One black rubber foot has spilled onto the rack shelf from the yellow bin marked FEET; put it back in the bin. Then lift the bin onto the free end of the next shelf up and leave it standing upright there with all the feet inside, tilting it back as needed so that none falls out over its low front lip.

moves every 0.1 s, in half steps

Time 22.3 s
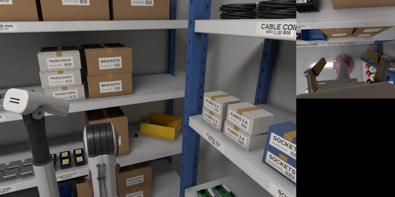C520 R437702488493594532588490547144

R500500500500500500492
R511494512499490496500
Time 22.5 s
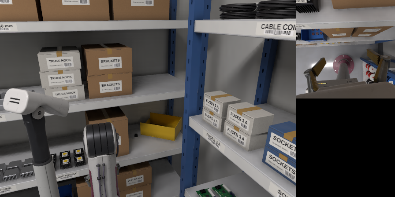C520 R437702488493594532587490547144

R528484531496474487478
R548474551497458479500
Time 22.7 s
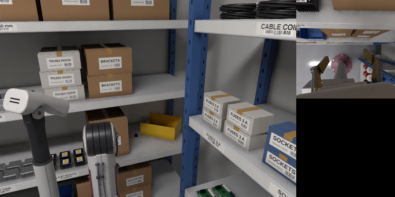C520 R440701490494595531583487554122

R562468563500444473500
R571466568503436470487
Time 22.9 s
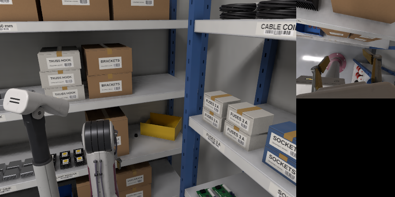C520 R445698496496595530572482567118

R577468565507432469500
R579472564510430469486
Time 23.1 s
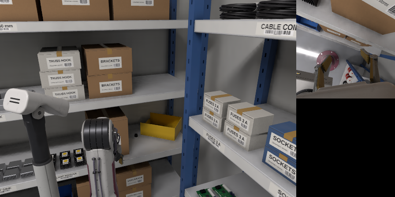C520 R451696501498595531556475579105

R579474558513432470500
R575476556514436471500
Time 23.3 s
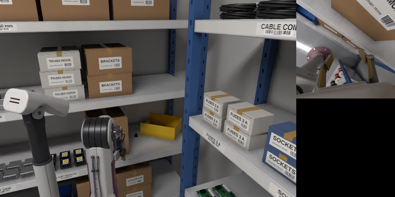C520 R457694506499594535537468587096

R574478552514438471488
R570480550514440471500
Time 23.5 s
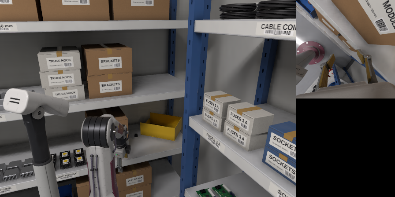C520 R463692511500592538519463591084

R568482549514440471500
R564482550516442470489
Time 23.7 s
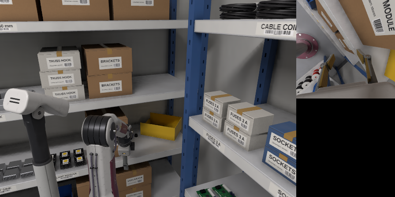C520 R468690515500591542500458591080

R561482550516444470500
R557482548516444470488
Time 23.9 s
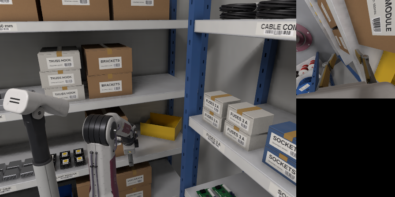C520 R473689519500589546482455587069

R554484551514444468500
R551484554514444468500
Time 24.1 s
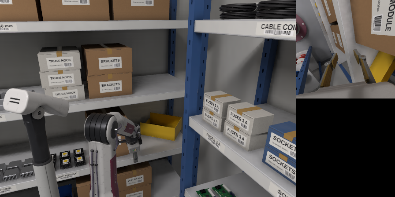C520 R478688523500587550465453581061

R547484558514446468488
R542484562514444468500
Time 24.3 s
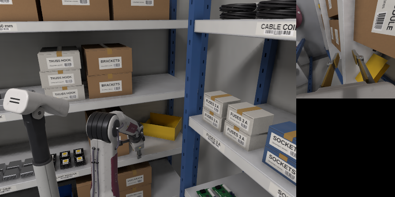C520 R481686528499585553449454573049

R535486566514444468494
R529488568516444467500
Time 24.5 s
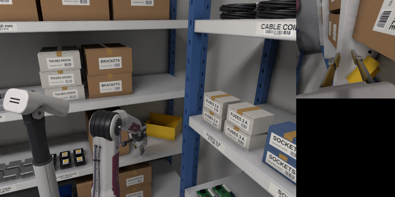C520 R484685534498583556434456561044

R522488572519444467500
R517490576519442467500
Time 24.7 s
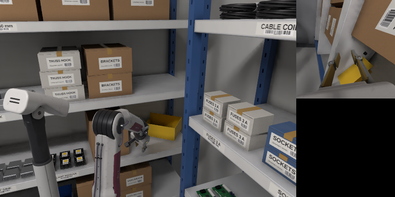C520 R486684539496580560422460548044

R511490578519442467500
R506492581519440464500
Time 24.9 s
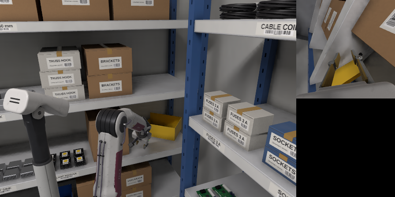C520 R486684546493578563411466532044

R500494584522440464500
R493496585523440463500
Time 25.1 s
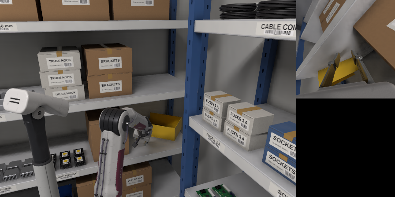C520 R486683551490576565406472518044

R489496583523442463500
R486496580523444463500
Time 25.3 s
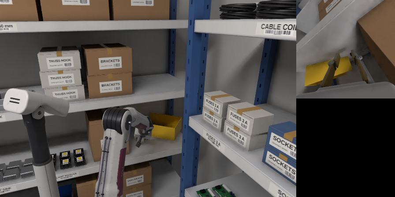C520 R486683558487572568402481501044

R486496572522450467500
R489498556518460475500
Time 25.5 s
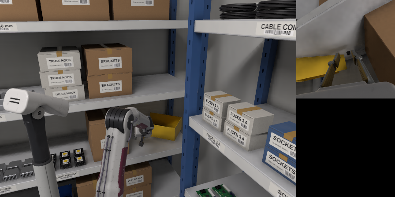C520 R484683565482569570402493482044

R491498538514472482500
hold
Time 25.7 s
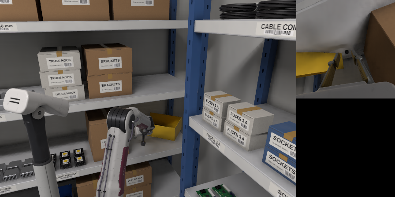C520 R483683568480568571403499474044

R497498508
hold
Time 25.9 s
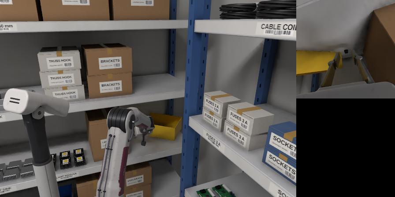C520 R483683569480567571404500473044

hold
hold
R499506528504502502500
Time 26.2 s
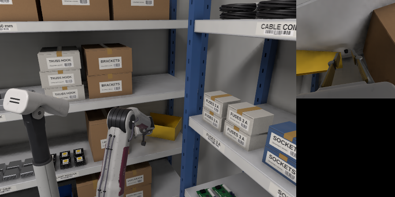C520 R483682569480567572404500473044

R494512556508506503500
R487516581511510503500
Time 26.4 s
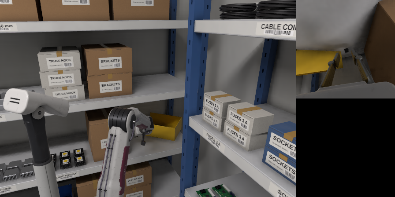C520 R483683573480566573404500474044

R481516584511514503500
R478512571510514502500
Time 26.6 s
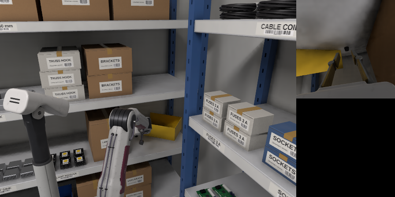C520 R481685581482563576402499478044

R479508551508512500500
R486504529
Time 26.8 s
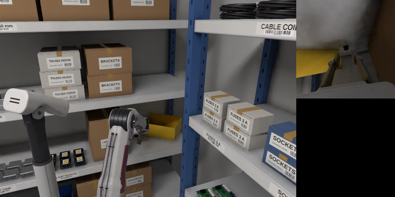C520 R479686585485561578402500481044

hold
R497500505501502499500
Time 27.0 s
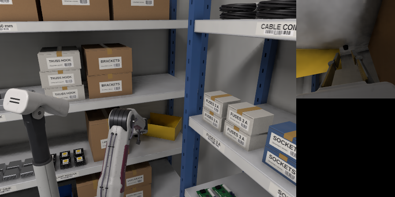C520 R478686586486560578402500482044

hold
hold
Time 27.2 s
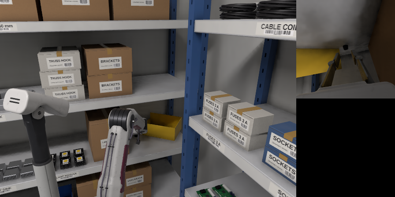C520 R478686586486560578402500482044

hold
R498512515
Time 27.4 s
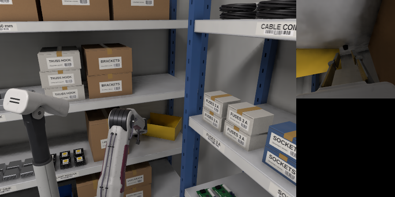C520 R478686586486560579402500482044

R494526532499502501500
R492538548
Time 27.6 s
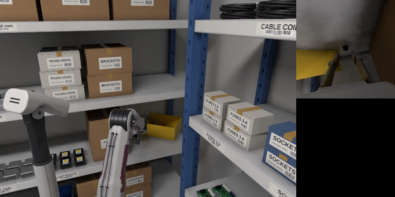C520 R478688589486561578402500483044

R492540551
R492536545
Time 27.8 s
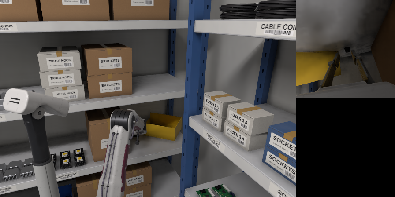C520 R477692594486561578401500483044

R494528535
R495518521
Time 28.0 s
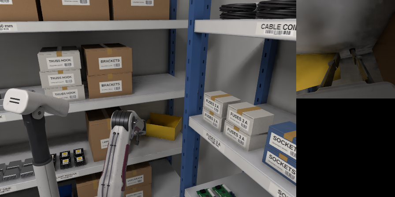C520 R476693596486561578401500483044

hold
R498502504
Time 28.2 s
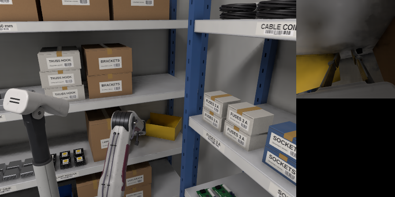C520 R476695597486561578401500483044

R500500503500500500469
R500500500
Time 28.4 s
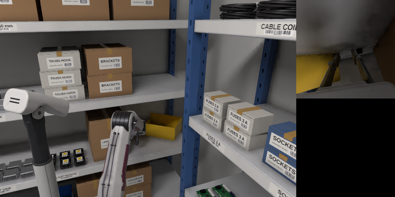C520 R476695597486561578401500483044

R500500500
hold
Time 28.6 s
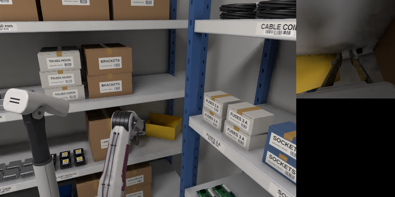C520 R476695597486561578401500483016

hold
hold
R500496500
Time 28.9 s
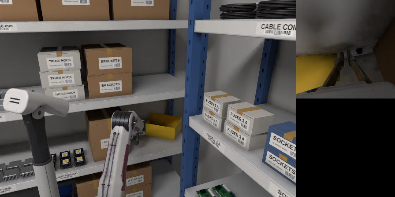C520 R476695597486561578401500483013

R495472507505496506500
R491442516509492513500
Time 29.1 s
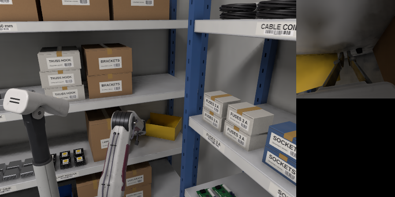C520 R476694597486560578402499483013

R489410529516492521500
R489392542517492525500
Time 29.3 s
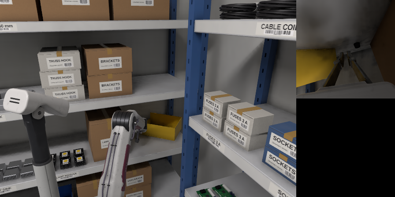C520 R475687599481557580402495480013

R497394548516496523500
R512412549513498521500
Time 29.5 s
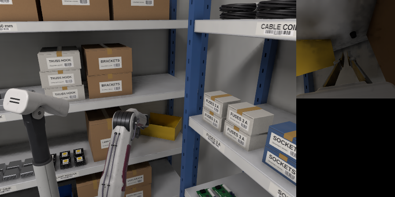C520 R474678603476551582403489478013

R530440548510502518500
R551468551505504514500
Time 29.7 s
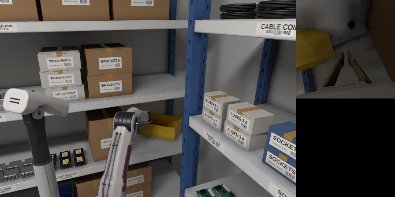C520 R476672607473548584404484478013

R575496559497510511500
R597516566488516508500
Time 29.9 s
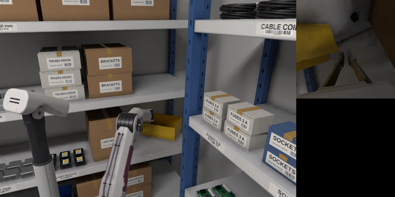C520 R481671612473547584404481480013

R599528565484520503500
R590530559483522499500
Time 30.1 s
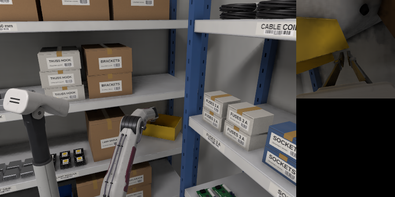C520 R489673617476551583403478486013

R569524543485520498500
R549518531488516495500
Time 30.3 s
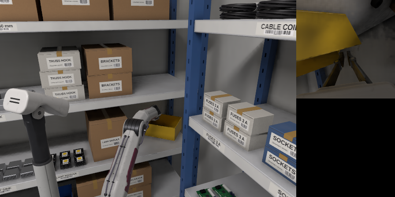C520 R495675622481555581403479492013

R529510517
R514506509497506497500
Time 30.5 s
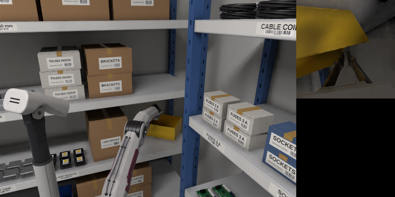C520 R499676624485558580402480496013

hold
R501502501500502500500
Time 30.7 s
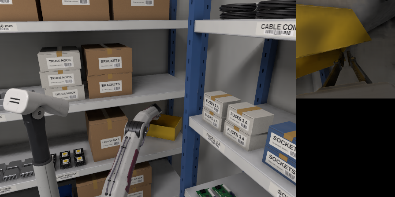C520 R499677624486558580402480497013

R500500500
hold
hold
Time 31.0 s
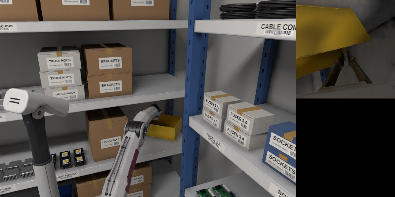C520 R499677624486558580402480497013

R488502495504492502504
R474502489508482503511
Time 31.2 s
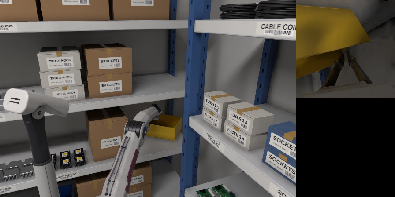C520 R498677624484557581402480495013

R455496476514472504500
R438484464517464501520
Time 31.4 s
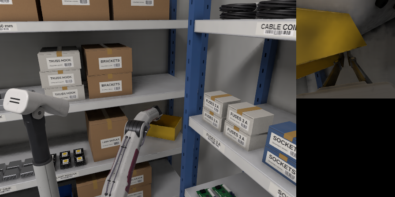C520 R494677622477554581403479486018

R421470445521460497500
R410462433522456494511
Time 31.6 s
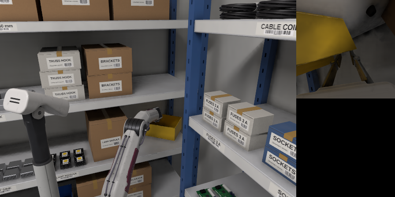C520 R488674617468549581405481474037

R408464427519458491500
R415476429513462491504
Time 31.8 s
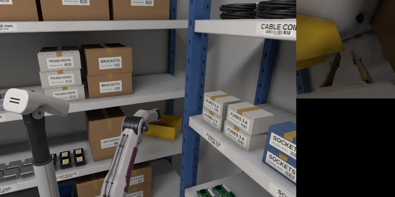C520 R480671611460546580408485463043

R427498434505468488500
R442520439497472484500
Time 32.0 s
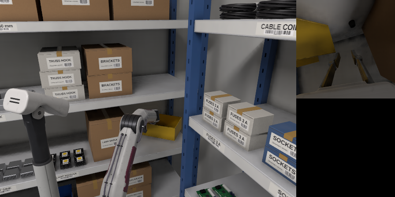C520 R476671607456545578411488456043

R455550438488472478500
R462574434479474473500
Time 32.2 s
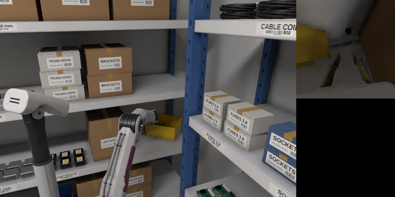C520 R471675600453551572414493449043

R469582436472476469500
R473574441469480466500
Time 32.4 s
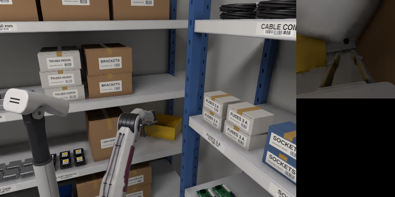C520 R469682595453560565418496444043

R480554454473484470500
R486536467479490476500
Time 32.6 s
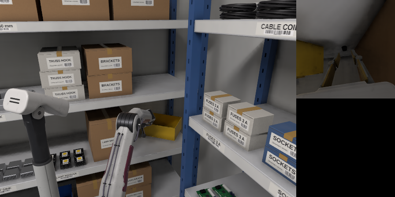C520 R467686591456568558420499440043

R492520483487494485500
hold
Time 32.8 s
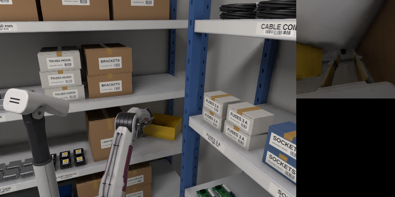C520 R466688590458572555421501439043

hold
hold
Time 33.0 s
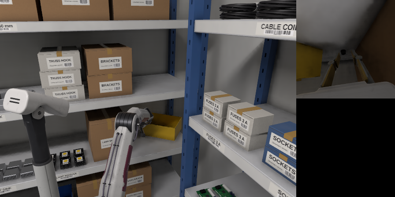C520 R466688590458573554421501439043

hold
R493510517497500500500
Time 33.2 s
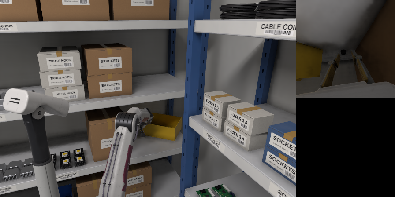C520 R466688590458573554421501439043

R488520535
R480530550497502500500
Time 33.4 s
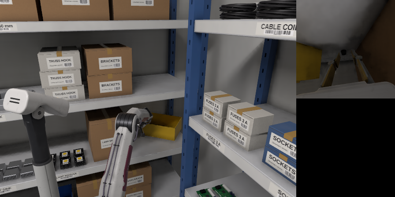C520 R465690593459574553421500439043

R479530554
R481526547
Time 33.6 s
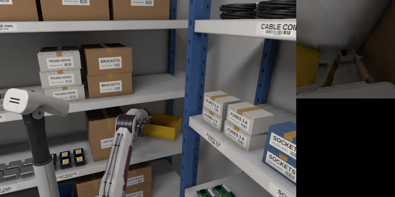C520 R463692597459574553421500439043

R487518539
R490512525
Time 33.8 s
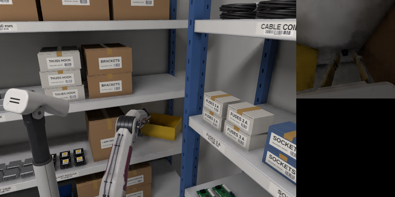C520 R462694600459574553421500439043

hold
hold
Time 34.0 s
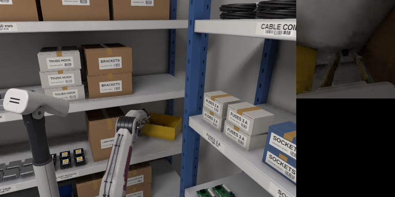C520 R462695601459574553421500439043

R500500500500500500469
R500500500
hold
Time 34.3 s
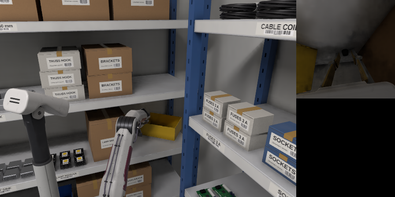C520 R462695601459574553421500439043

hold
hold
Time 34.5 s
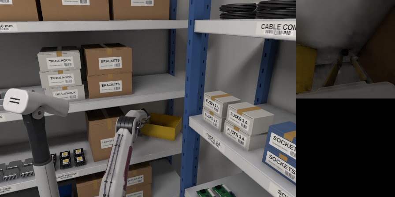C520 R462694601459574553421500439023

hold
R500498503501500501500
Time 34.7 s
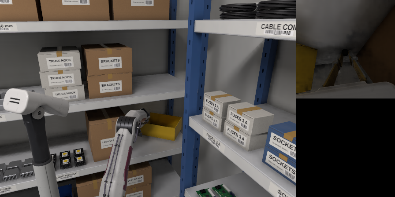C520 R462694601459574553421500439021

R499484520507500507500
R498468542511502515500
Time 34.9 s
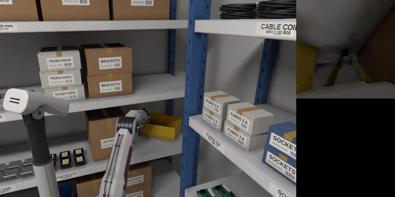C520 R462693603458572555421499439021

R497454565513506518500
R499448576515510516500
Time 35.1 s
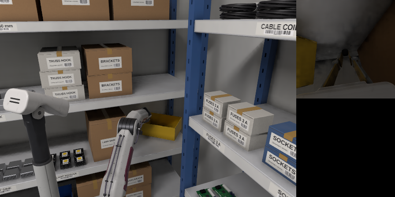C520 R461689608455568557420497441021

R517448576512518513500
R537452569509522510500
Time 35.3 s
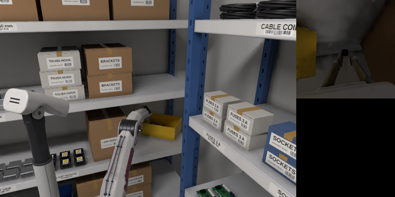C520 R462685615455565562417496444021

R572454559505532509500
R601458549501538507500
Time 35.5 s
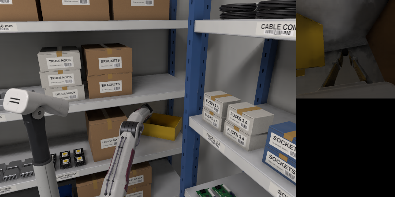C520 R468682619459563566413494452021

R622464540498544504500
R631472535497546503500
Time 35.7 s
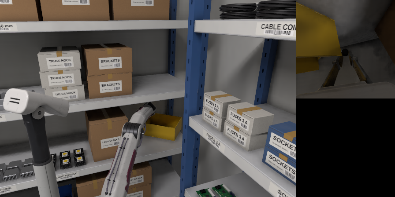C520 R478679623467563570408492463021

R622480528497544503500
R606490523496540501500
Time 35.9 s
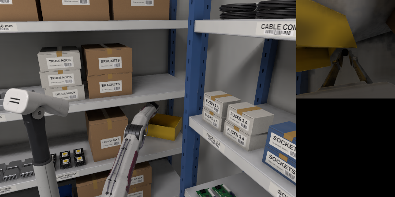C520 R488677625475564573404491474021

R580498517497530500500
R556502511499522499500
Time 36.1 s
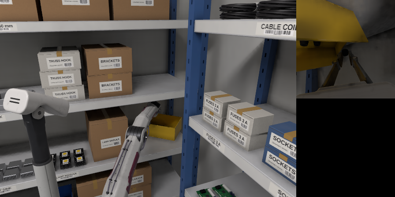C520 R493677626480565573402491481021

R532502506499514499500
hold
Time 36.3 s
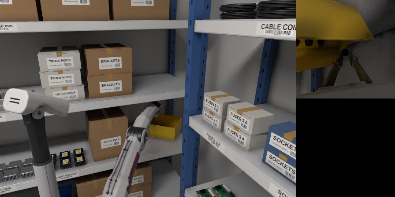C520 R497677627484565574401491486021

hold
hold
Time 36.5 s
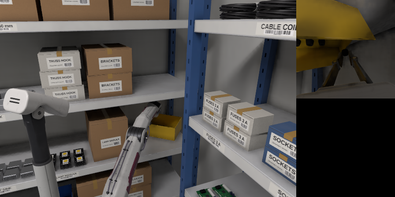C520 R498677627485565574401491487021

R500500500
hold
R507502502500504500500
R518506505500510500500
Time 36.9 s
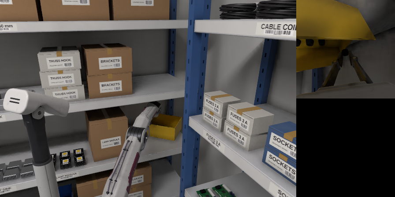C520 R498677627485565574401491487021

R532516509500518500500
R540528515499524499500
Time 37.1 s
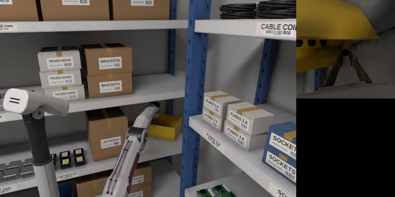C520 R500678628488565575401491492021

R540538518499528499500
R533546522497528497500
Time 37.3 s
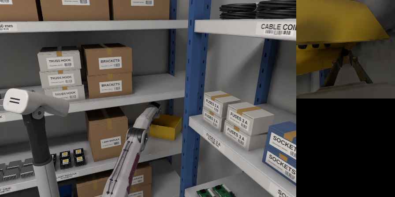C520 R503680629492566575400491497021

R524548521497526497500
R515552519496520498500
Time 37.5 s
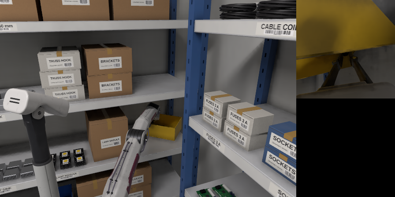C520 R506685631500567574401492507021

R506546516497516500500
R502540509497510500500
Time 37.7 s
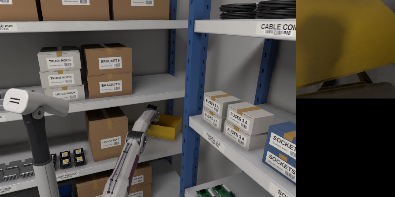C520 R506689632504568574401492512021

R501526504497506500511
hold
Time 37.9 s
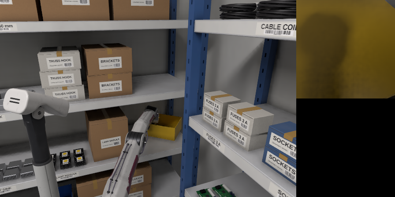C520 R506692633505568573401493514021

hold
hold
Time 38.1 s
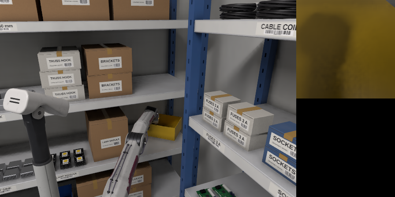C520 R507693633506568573401493514022

hold
hold
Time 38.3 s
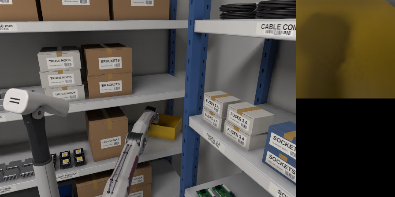C520 R507693633506568573401493514033

R503486497501502499500
R508460490504504496500
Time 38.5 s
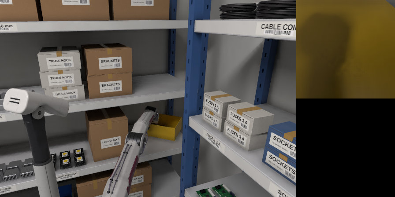C520 R507692633506568573401493515033

R521434481509508492500
R538422471512514489500
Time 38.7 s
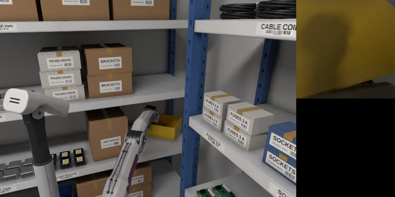C520 R508688632508567574401494516033

R559424461516518485500
R578434452519522483500
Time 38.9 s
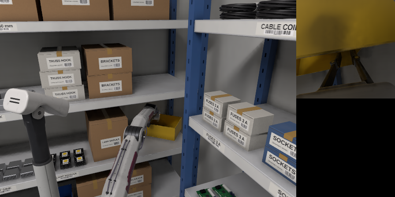C520 R511683630512564576402496519033

R589446444522522483500
R601454436525522483500
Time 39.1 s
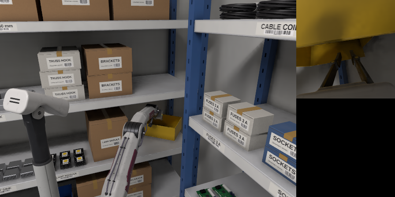C520 R517677626520559578403500525033

R604460430528520483503
R600466432528514486500
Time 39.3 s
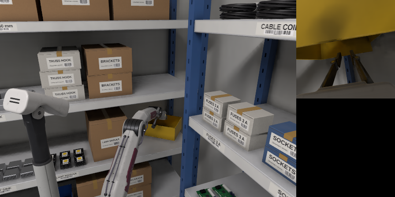C520 R528673620530550582406502533033

R588472437525510489500
R585476439523506493500
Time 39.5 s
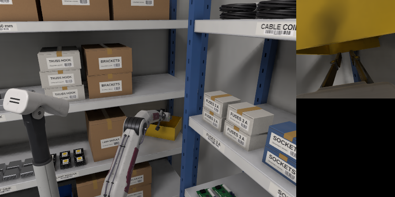C520 R536670614533542584407503536033

R584482444522502494500
R581488446519500497500
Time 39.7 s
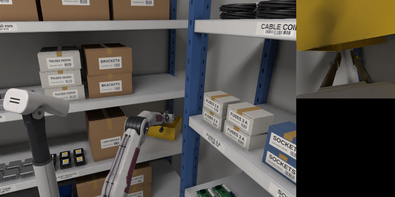C520 R542669610536536586407502537036

R565496455514498498500
R549500464511498501500
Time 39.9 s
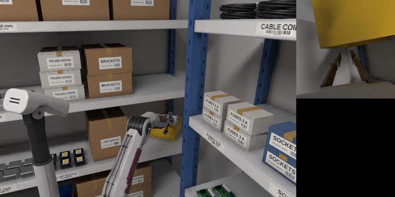C520 R547668607536533588407502537036

hold
R513500491
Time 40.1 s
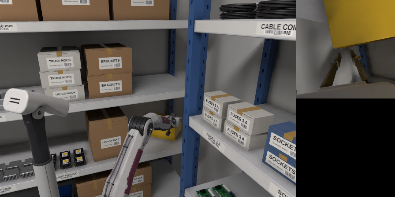C520 R551668604535530589407500536036

hold
hold
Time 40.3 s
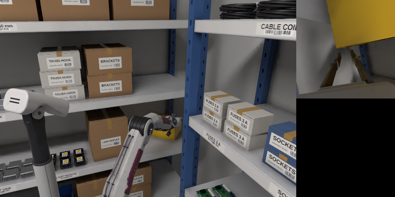C520 R552668603535529589407500536036

hold
R500516500494500503500
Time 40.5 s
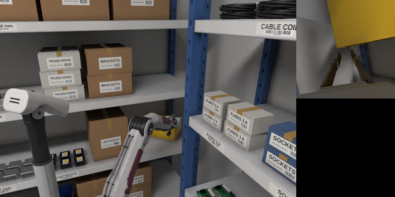C520 R552668603535530589407500536036

R500532500488500505500
R500548500486500505500
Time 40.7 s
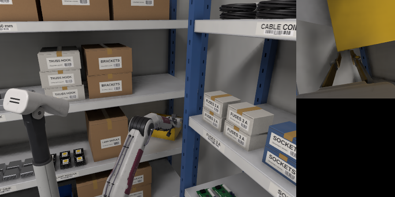C520 R552671603534533588407500536036

R501554499488500505500
R501552499
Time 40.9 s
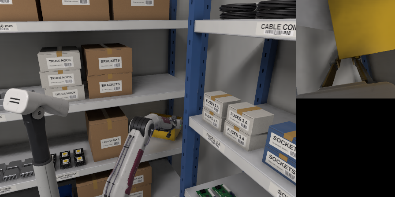C520 R552674603534536587407500536036

R501544499496500501478
R501526499
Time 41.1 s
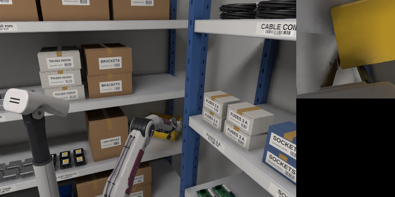C520 R552679603534537586407500536036

R501514499
hold
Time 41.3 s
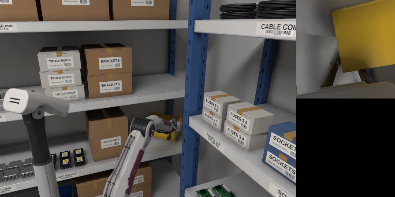C520 R552680603534538586407500536024

hold
R500500500
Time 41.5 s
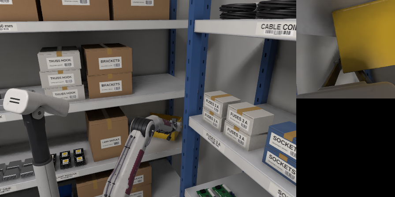C520 R552680603534538586407500536014

R500500500500500500486
hold
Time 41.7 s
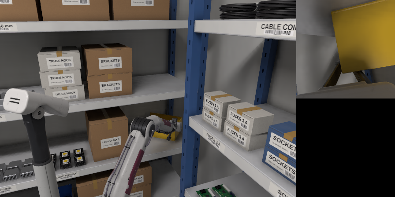C520 R552680603534538586407500536003

hold
hold
R501496499
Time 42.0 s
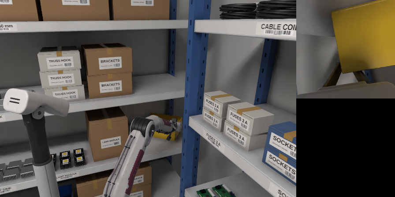C520 R552680603534538586407500536003

R505482488
R508466476
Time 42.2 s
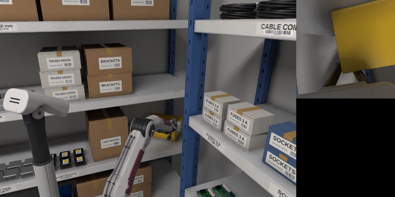C520 R553679602534538586407501536003

R510460467
R510464467
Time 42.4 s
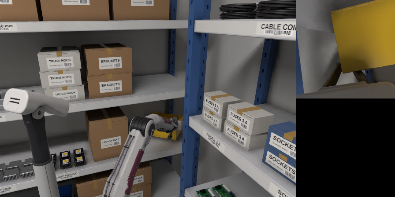C520 R554675600534538586407501536003

R508478474
hold
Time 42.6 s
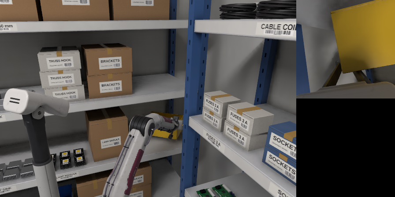C520 R555674597534538586407501536003

hold
hold
R500500500503500503500
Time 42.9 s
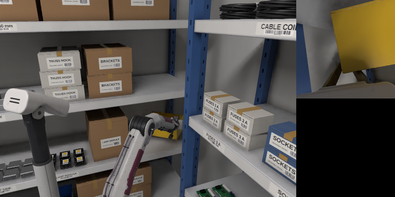C520 R555673597534538586407501536003

hold
hold
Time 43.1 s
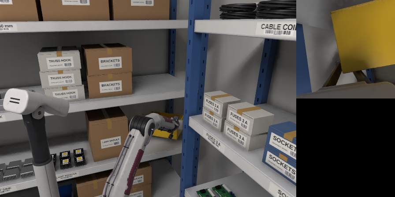C520 R555673597534537586407500536003

hold
R494494476501504504500
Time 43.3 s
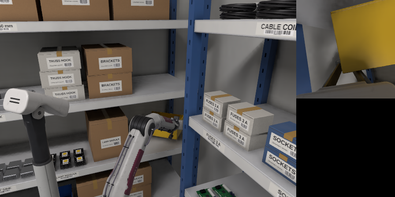C520 R555673597534537586407500536003

R487488450504508507500
R481482425504512510500
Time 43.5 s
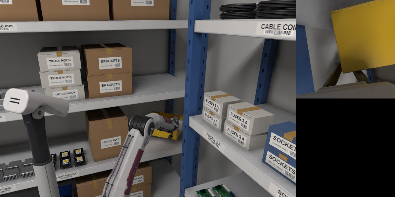C520 R554673594535537586407499538003

R478484412504514510500
R475482407504516510500
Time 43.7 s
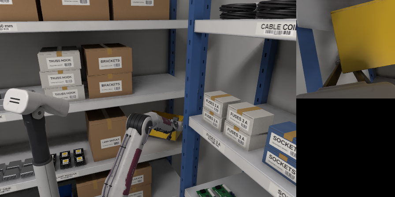C520 R553671587537537585409496541003

R475482401502518509500
R474482397504520507500
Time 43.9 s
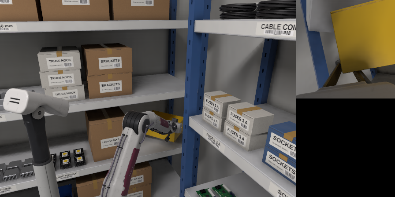C520 R551670579540537584411494546003

R470480392503522506500
R469480388503524506500
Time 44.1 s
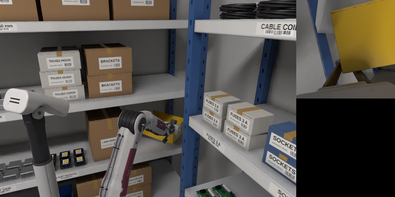C520 R549668570545537581414492551003

R466476385501524504500
R467476382501526504500
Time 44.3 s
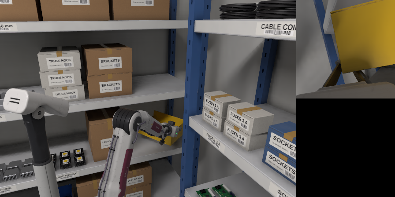C520 R547666561550537578418492556003

R467476379500526503500
R465476378500528503500
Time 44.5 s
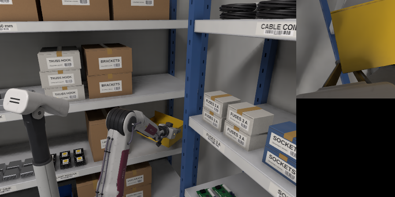C520 R544664551555537575422491562003

R464474376500530503500
R460470372500532503500
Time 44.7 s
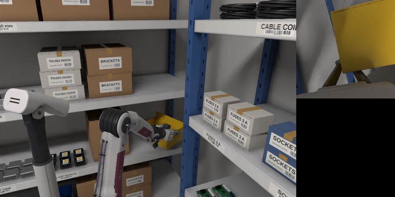C520 R542662541561537570427491568003

R457468369501534501500
R455464366501534501500
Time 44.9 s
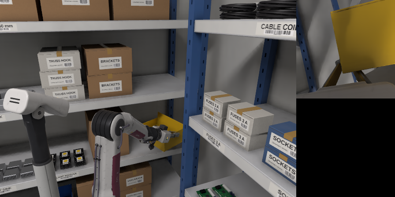C520 R538659530568537564434492575003

R452462366501534501500
R449458366500532503500
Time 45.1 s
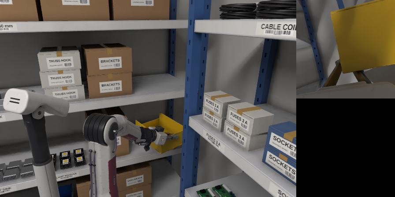C520 R535656519573537557441492581003

R446454368500532503500
R444448372503528503500
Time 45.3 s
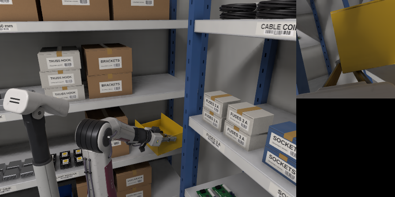C520 R531653508578537550449492586003

R443442377503526503500
R441436381501522501500
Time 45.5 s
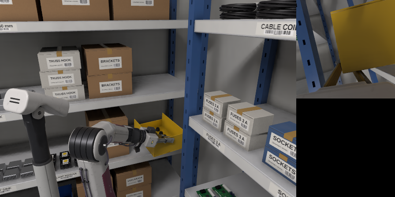C520 R526648498582537544455492589003

R438430386501516501500
R438420395501510501500
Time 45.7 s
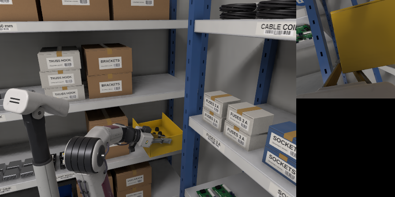C520 R521643488584538540460492591003

R437410400
R444400411501500501500
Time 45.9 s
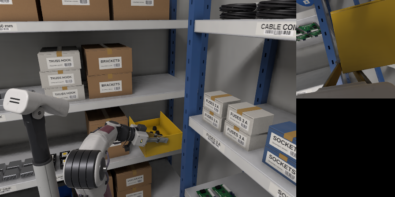C520 R516636480584538538462492592003

R449388419
R460378431503494500500
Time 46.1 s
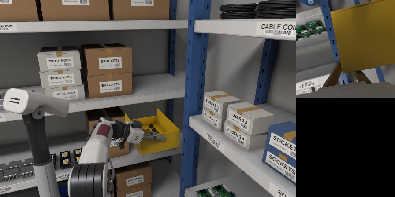C520 R512628472584539539461493592003

R468368443504494499500
R478360455506494500500
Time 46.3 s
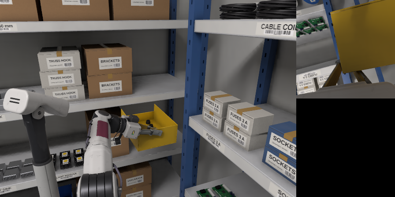C520 R509618467583539540459493591003

R488354468506494500500
R498352483507496499500
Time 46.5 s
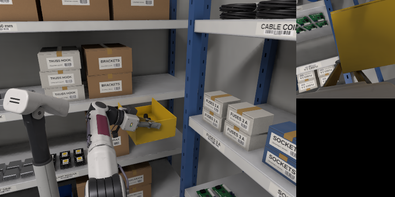C520 R507607464582539542457492590003

R507352499507498499500
R517362519
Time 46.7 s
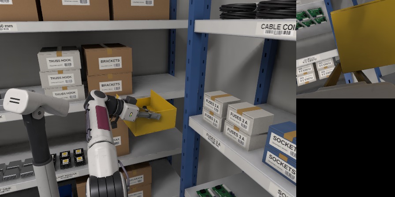C520 R507595463581539544456491589003

R528378537
R541398555503504497500
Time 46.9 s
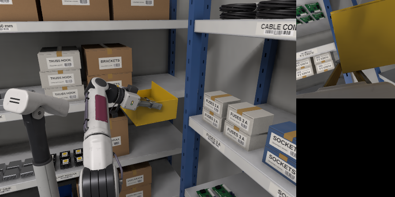C520 R509584466581540544456491589003

R555416567502508496500
R567430574500510494500
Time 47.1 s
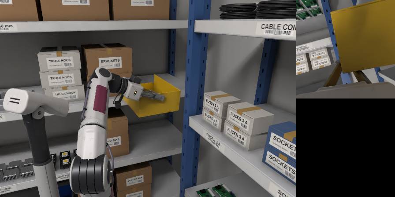C520 R513577471582540542458492590003

R579440585500510494500
R584448596
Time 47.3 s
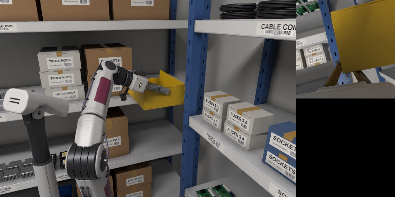C520 R519572478583539539460493591003

R582456609500504497500
R573464620500500497500
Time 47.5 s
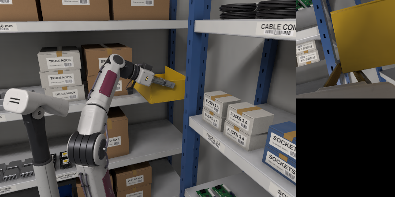C520 R525568486584539538462493592003

R561472631500494497500
R548480637500488497500
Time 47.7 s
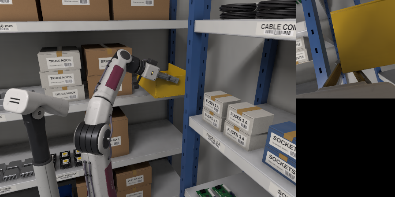C520 R531566497584539538461494592003

R536488642500482497500
R528494644502480496500
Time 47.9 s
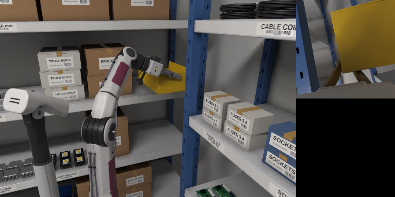C520 R534565508582539541457495590003

R519502647502478496500
R512510648502478496500
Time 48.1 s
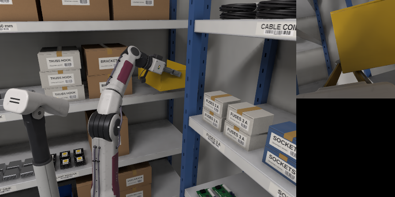C520 R536564520580539546452496588003

R508518646500476497500
R505524646500476497500
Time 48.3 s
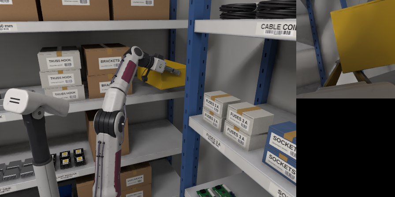C520 R536566532577538551446497584003

R502534643500476497500
R500540640500476497500
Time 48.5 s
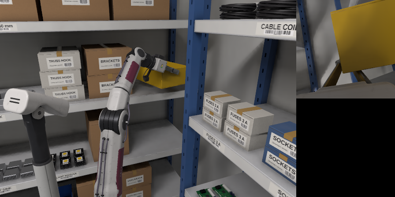C520 R536568544574538555441498581003

R499546627501478499500
R498546612501480499500
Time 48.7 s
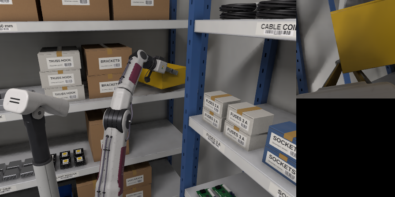C520 R536572555571538560436499577003

R498542593501484499500
R499536574500488500500
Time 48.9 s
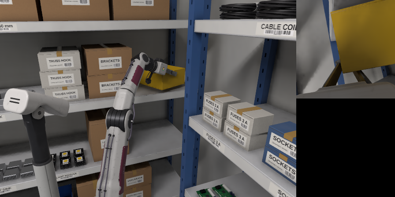C520 R536576564568538563432499573003

R497528554500490500500
R500518535
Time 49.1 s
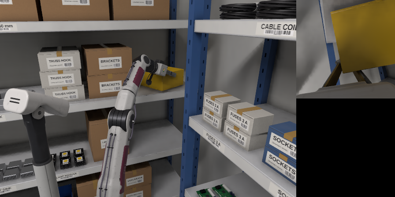C520 R536579569566538565430500571003

R499510520
hold
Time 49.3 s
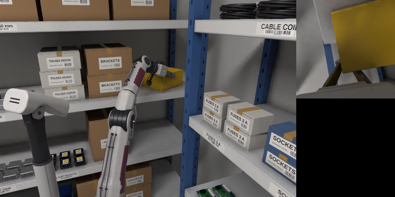C520 R536580571565538566429499570003

hold
hold
R500502500499500499526
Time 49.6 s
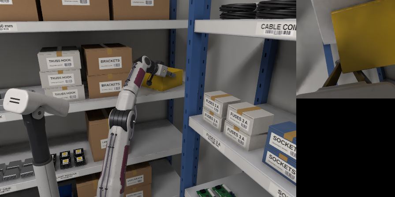C520 R536580571565538566429499570003

hold
hold
hold
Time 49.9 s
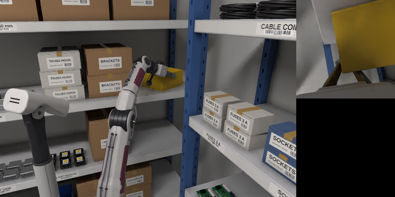C520 R536580571565538566429500570007

R500500500
hold
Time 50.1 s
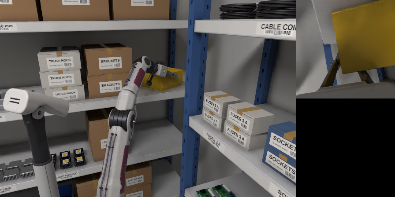C520 R536580571565538566429500570032

R499498499
R486486488
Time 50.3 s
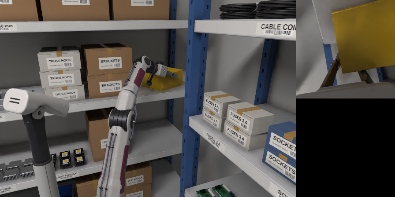C520 R536580571565538566429500570032

R472470472
R448452448501500499500
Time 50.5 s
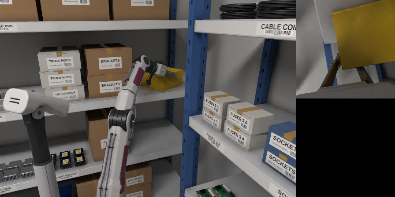C520 R535579570565538566429500570032

R429442430
R414442416503500497500
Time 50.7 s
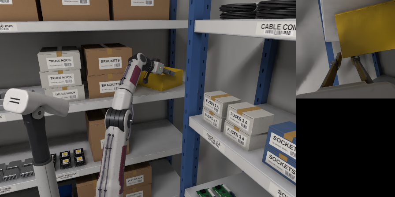C520 R530575566565537566429500570032

R407450409503500497500
R411460410504500496500
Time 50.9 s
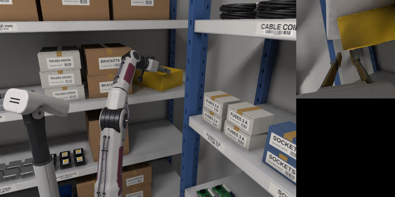C520 R523570559566536566429500570032

R419466419504500496500
R435474434
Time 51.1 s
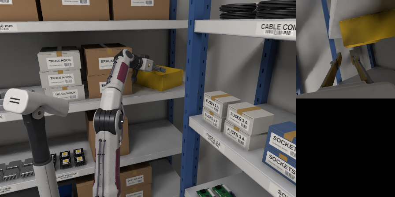C520 R516567552566534567429500570032

R450480451501500499500
R470488470
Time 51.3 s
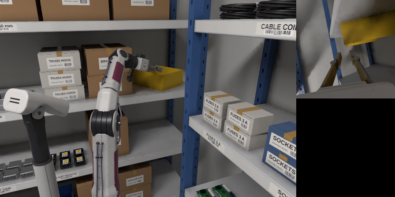C520 R510564545566533567429500570032

hold
hold
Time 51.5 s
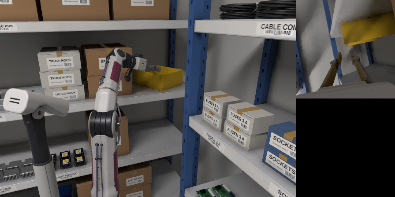C520 R508563543566532567429500570032

R499500499
hold
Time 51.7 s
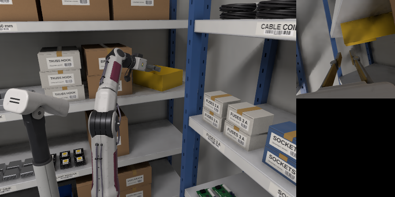C520 R508563543566533567429500570032

hold
hold
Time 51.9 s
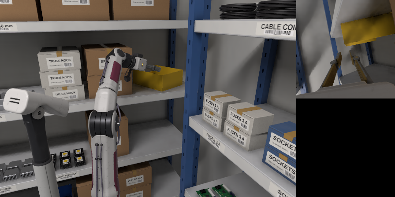C520 R508563543566533567429500570032

hold
hold
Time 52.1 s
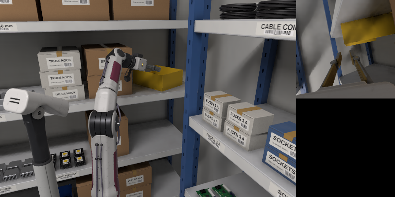C520 R508563543566533567429500570032

hold
hold
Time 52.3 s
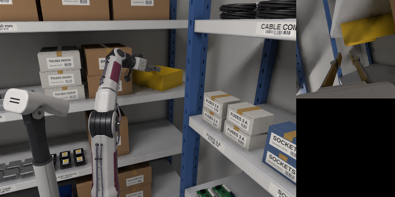C520 R508563543566533567429500570032

done
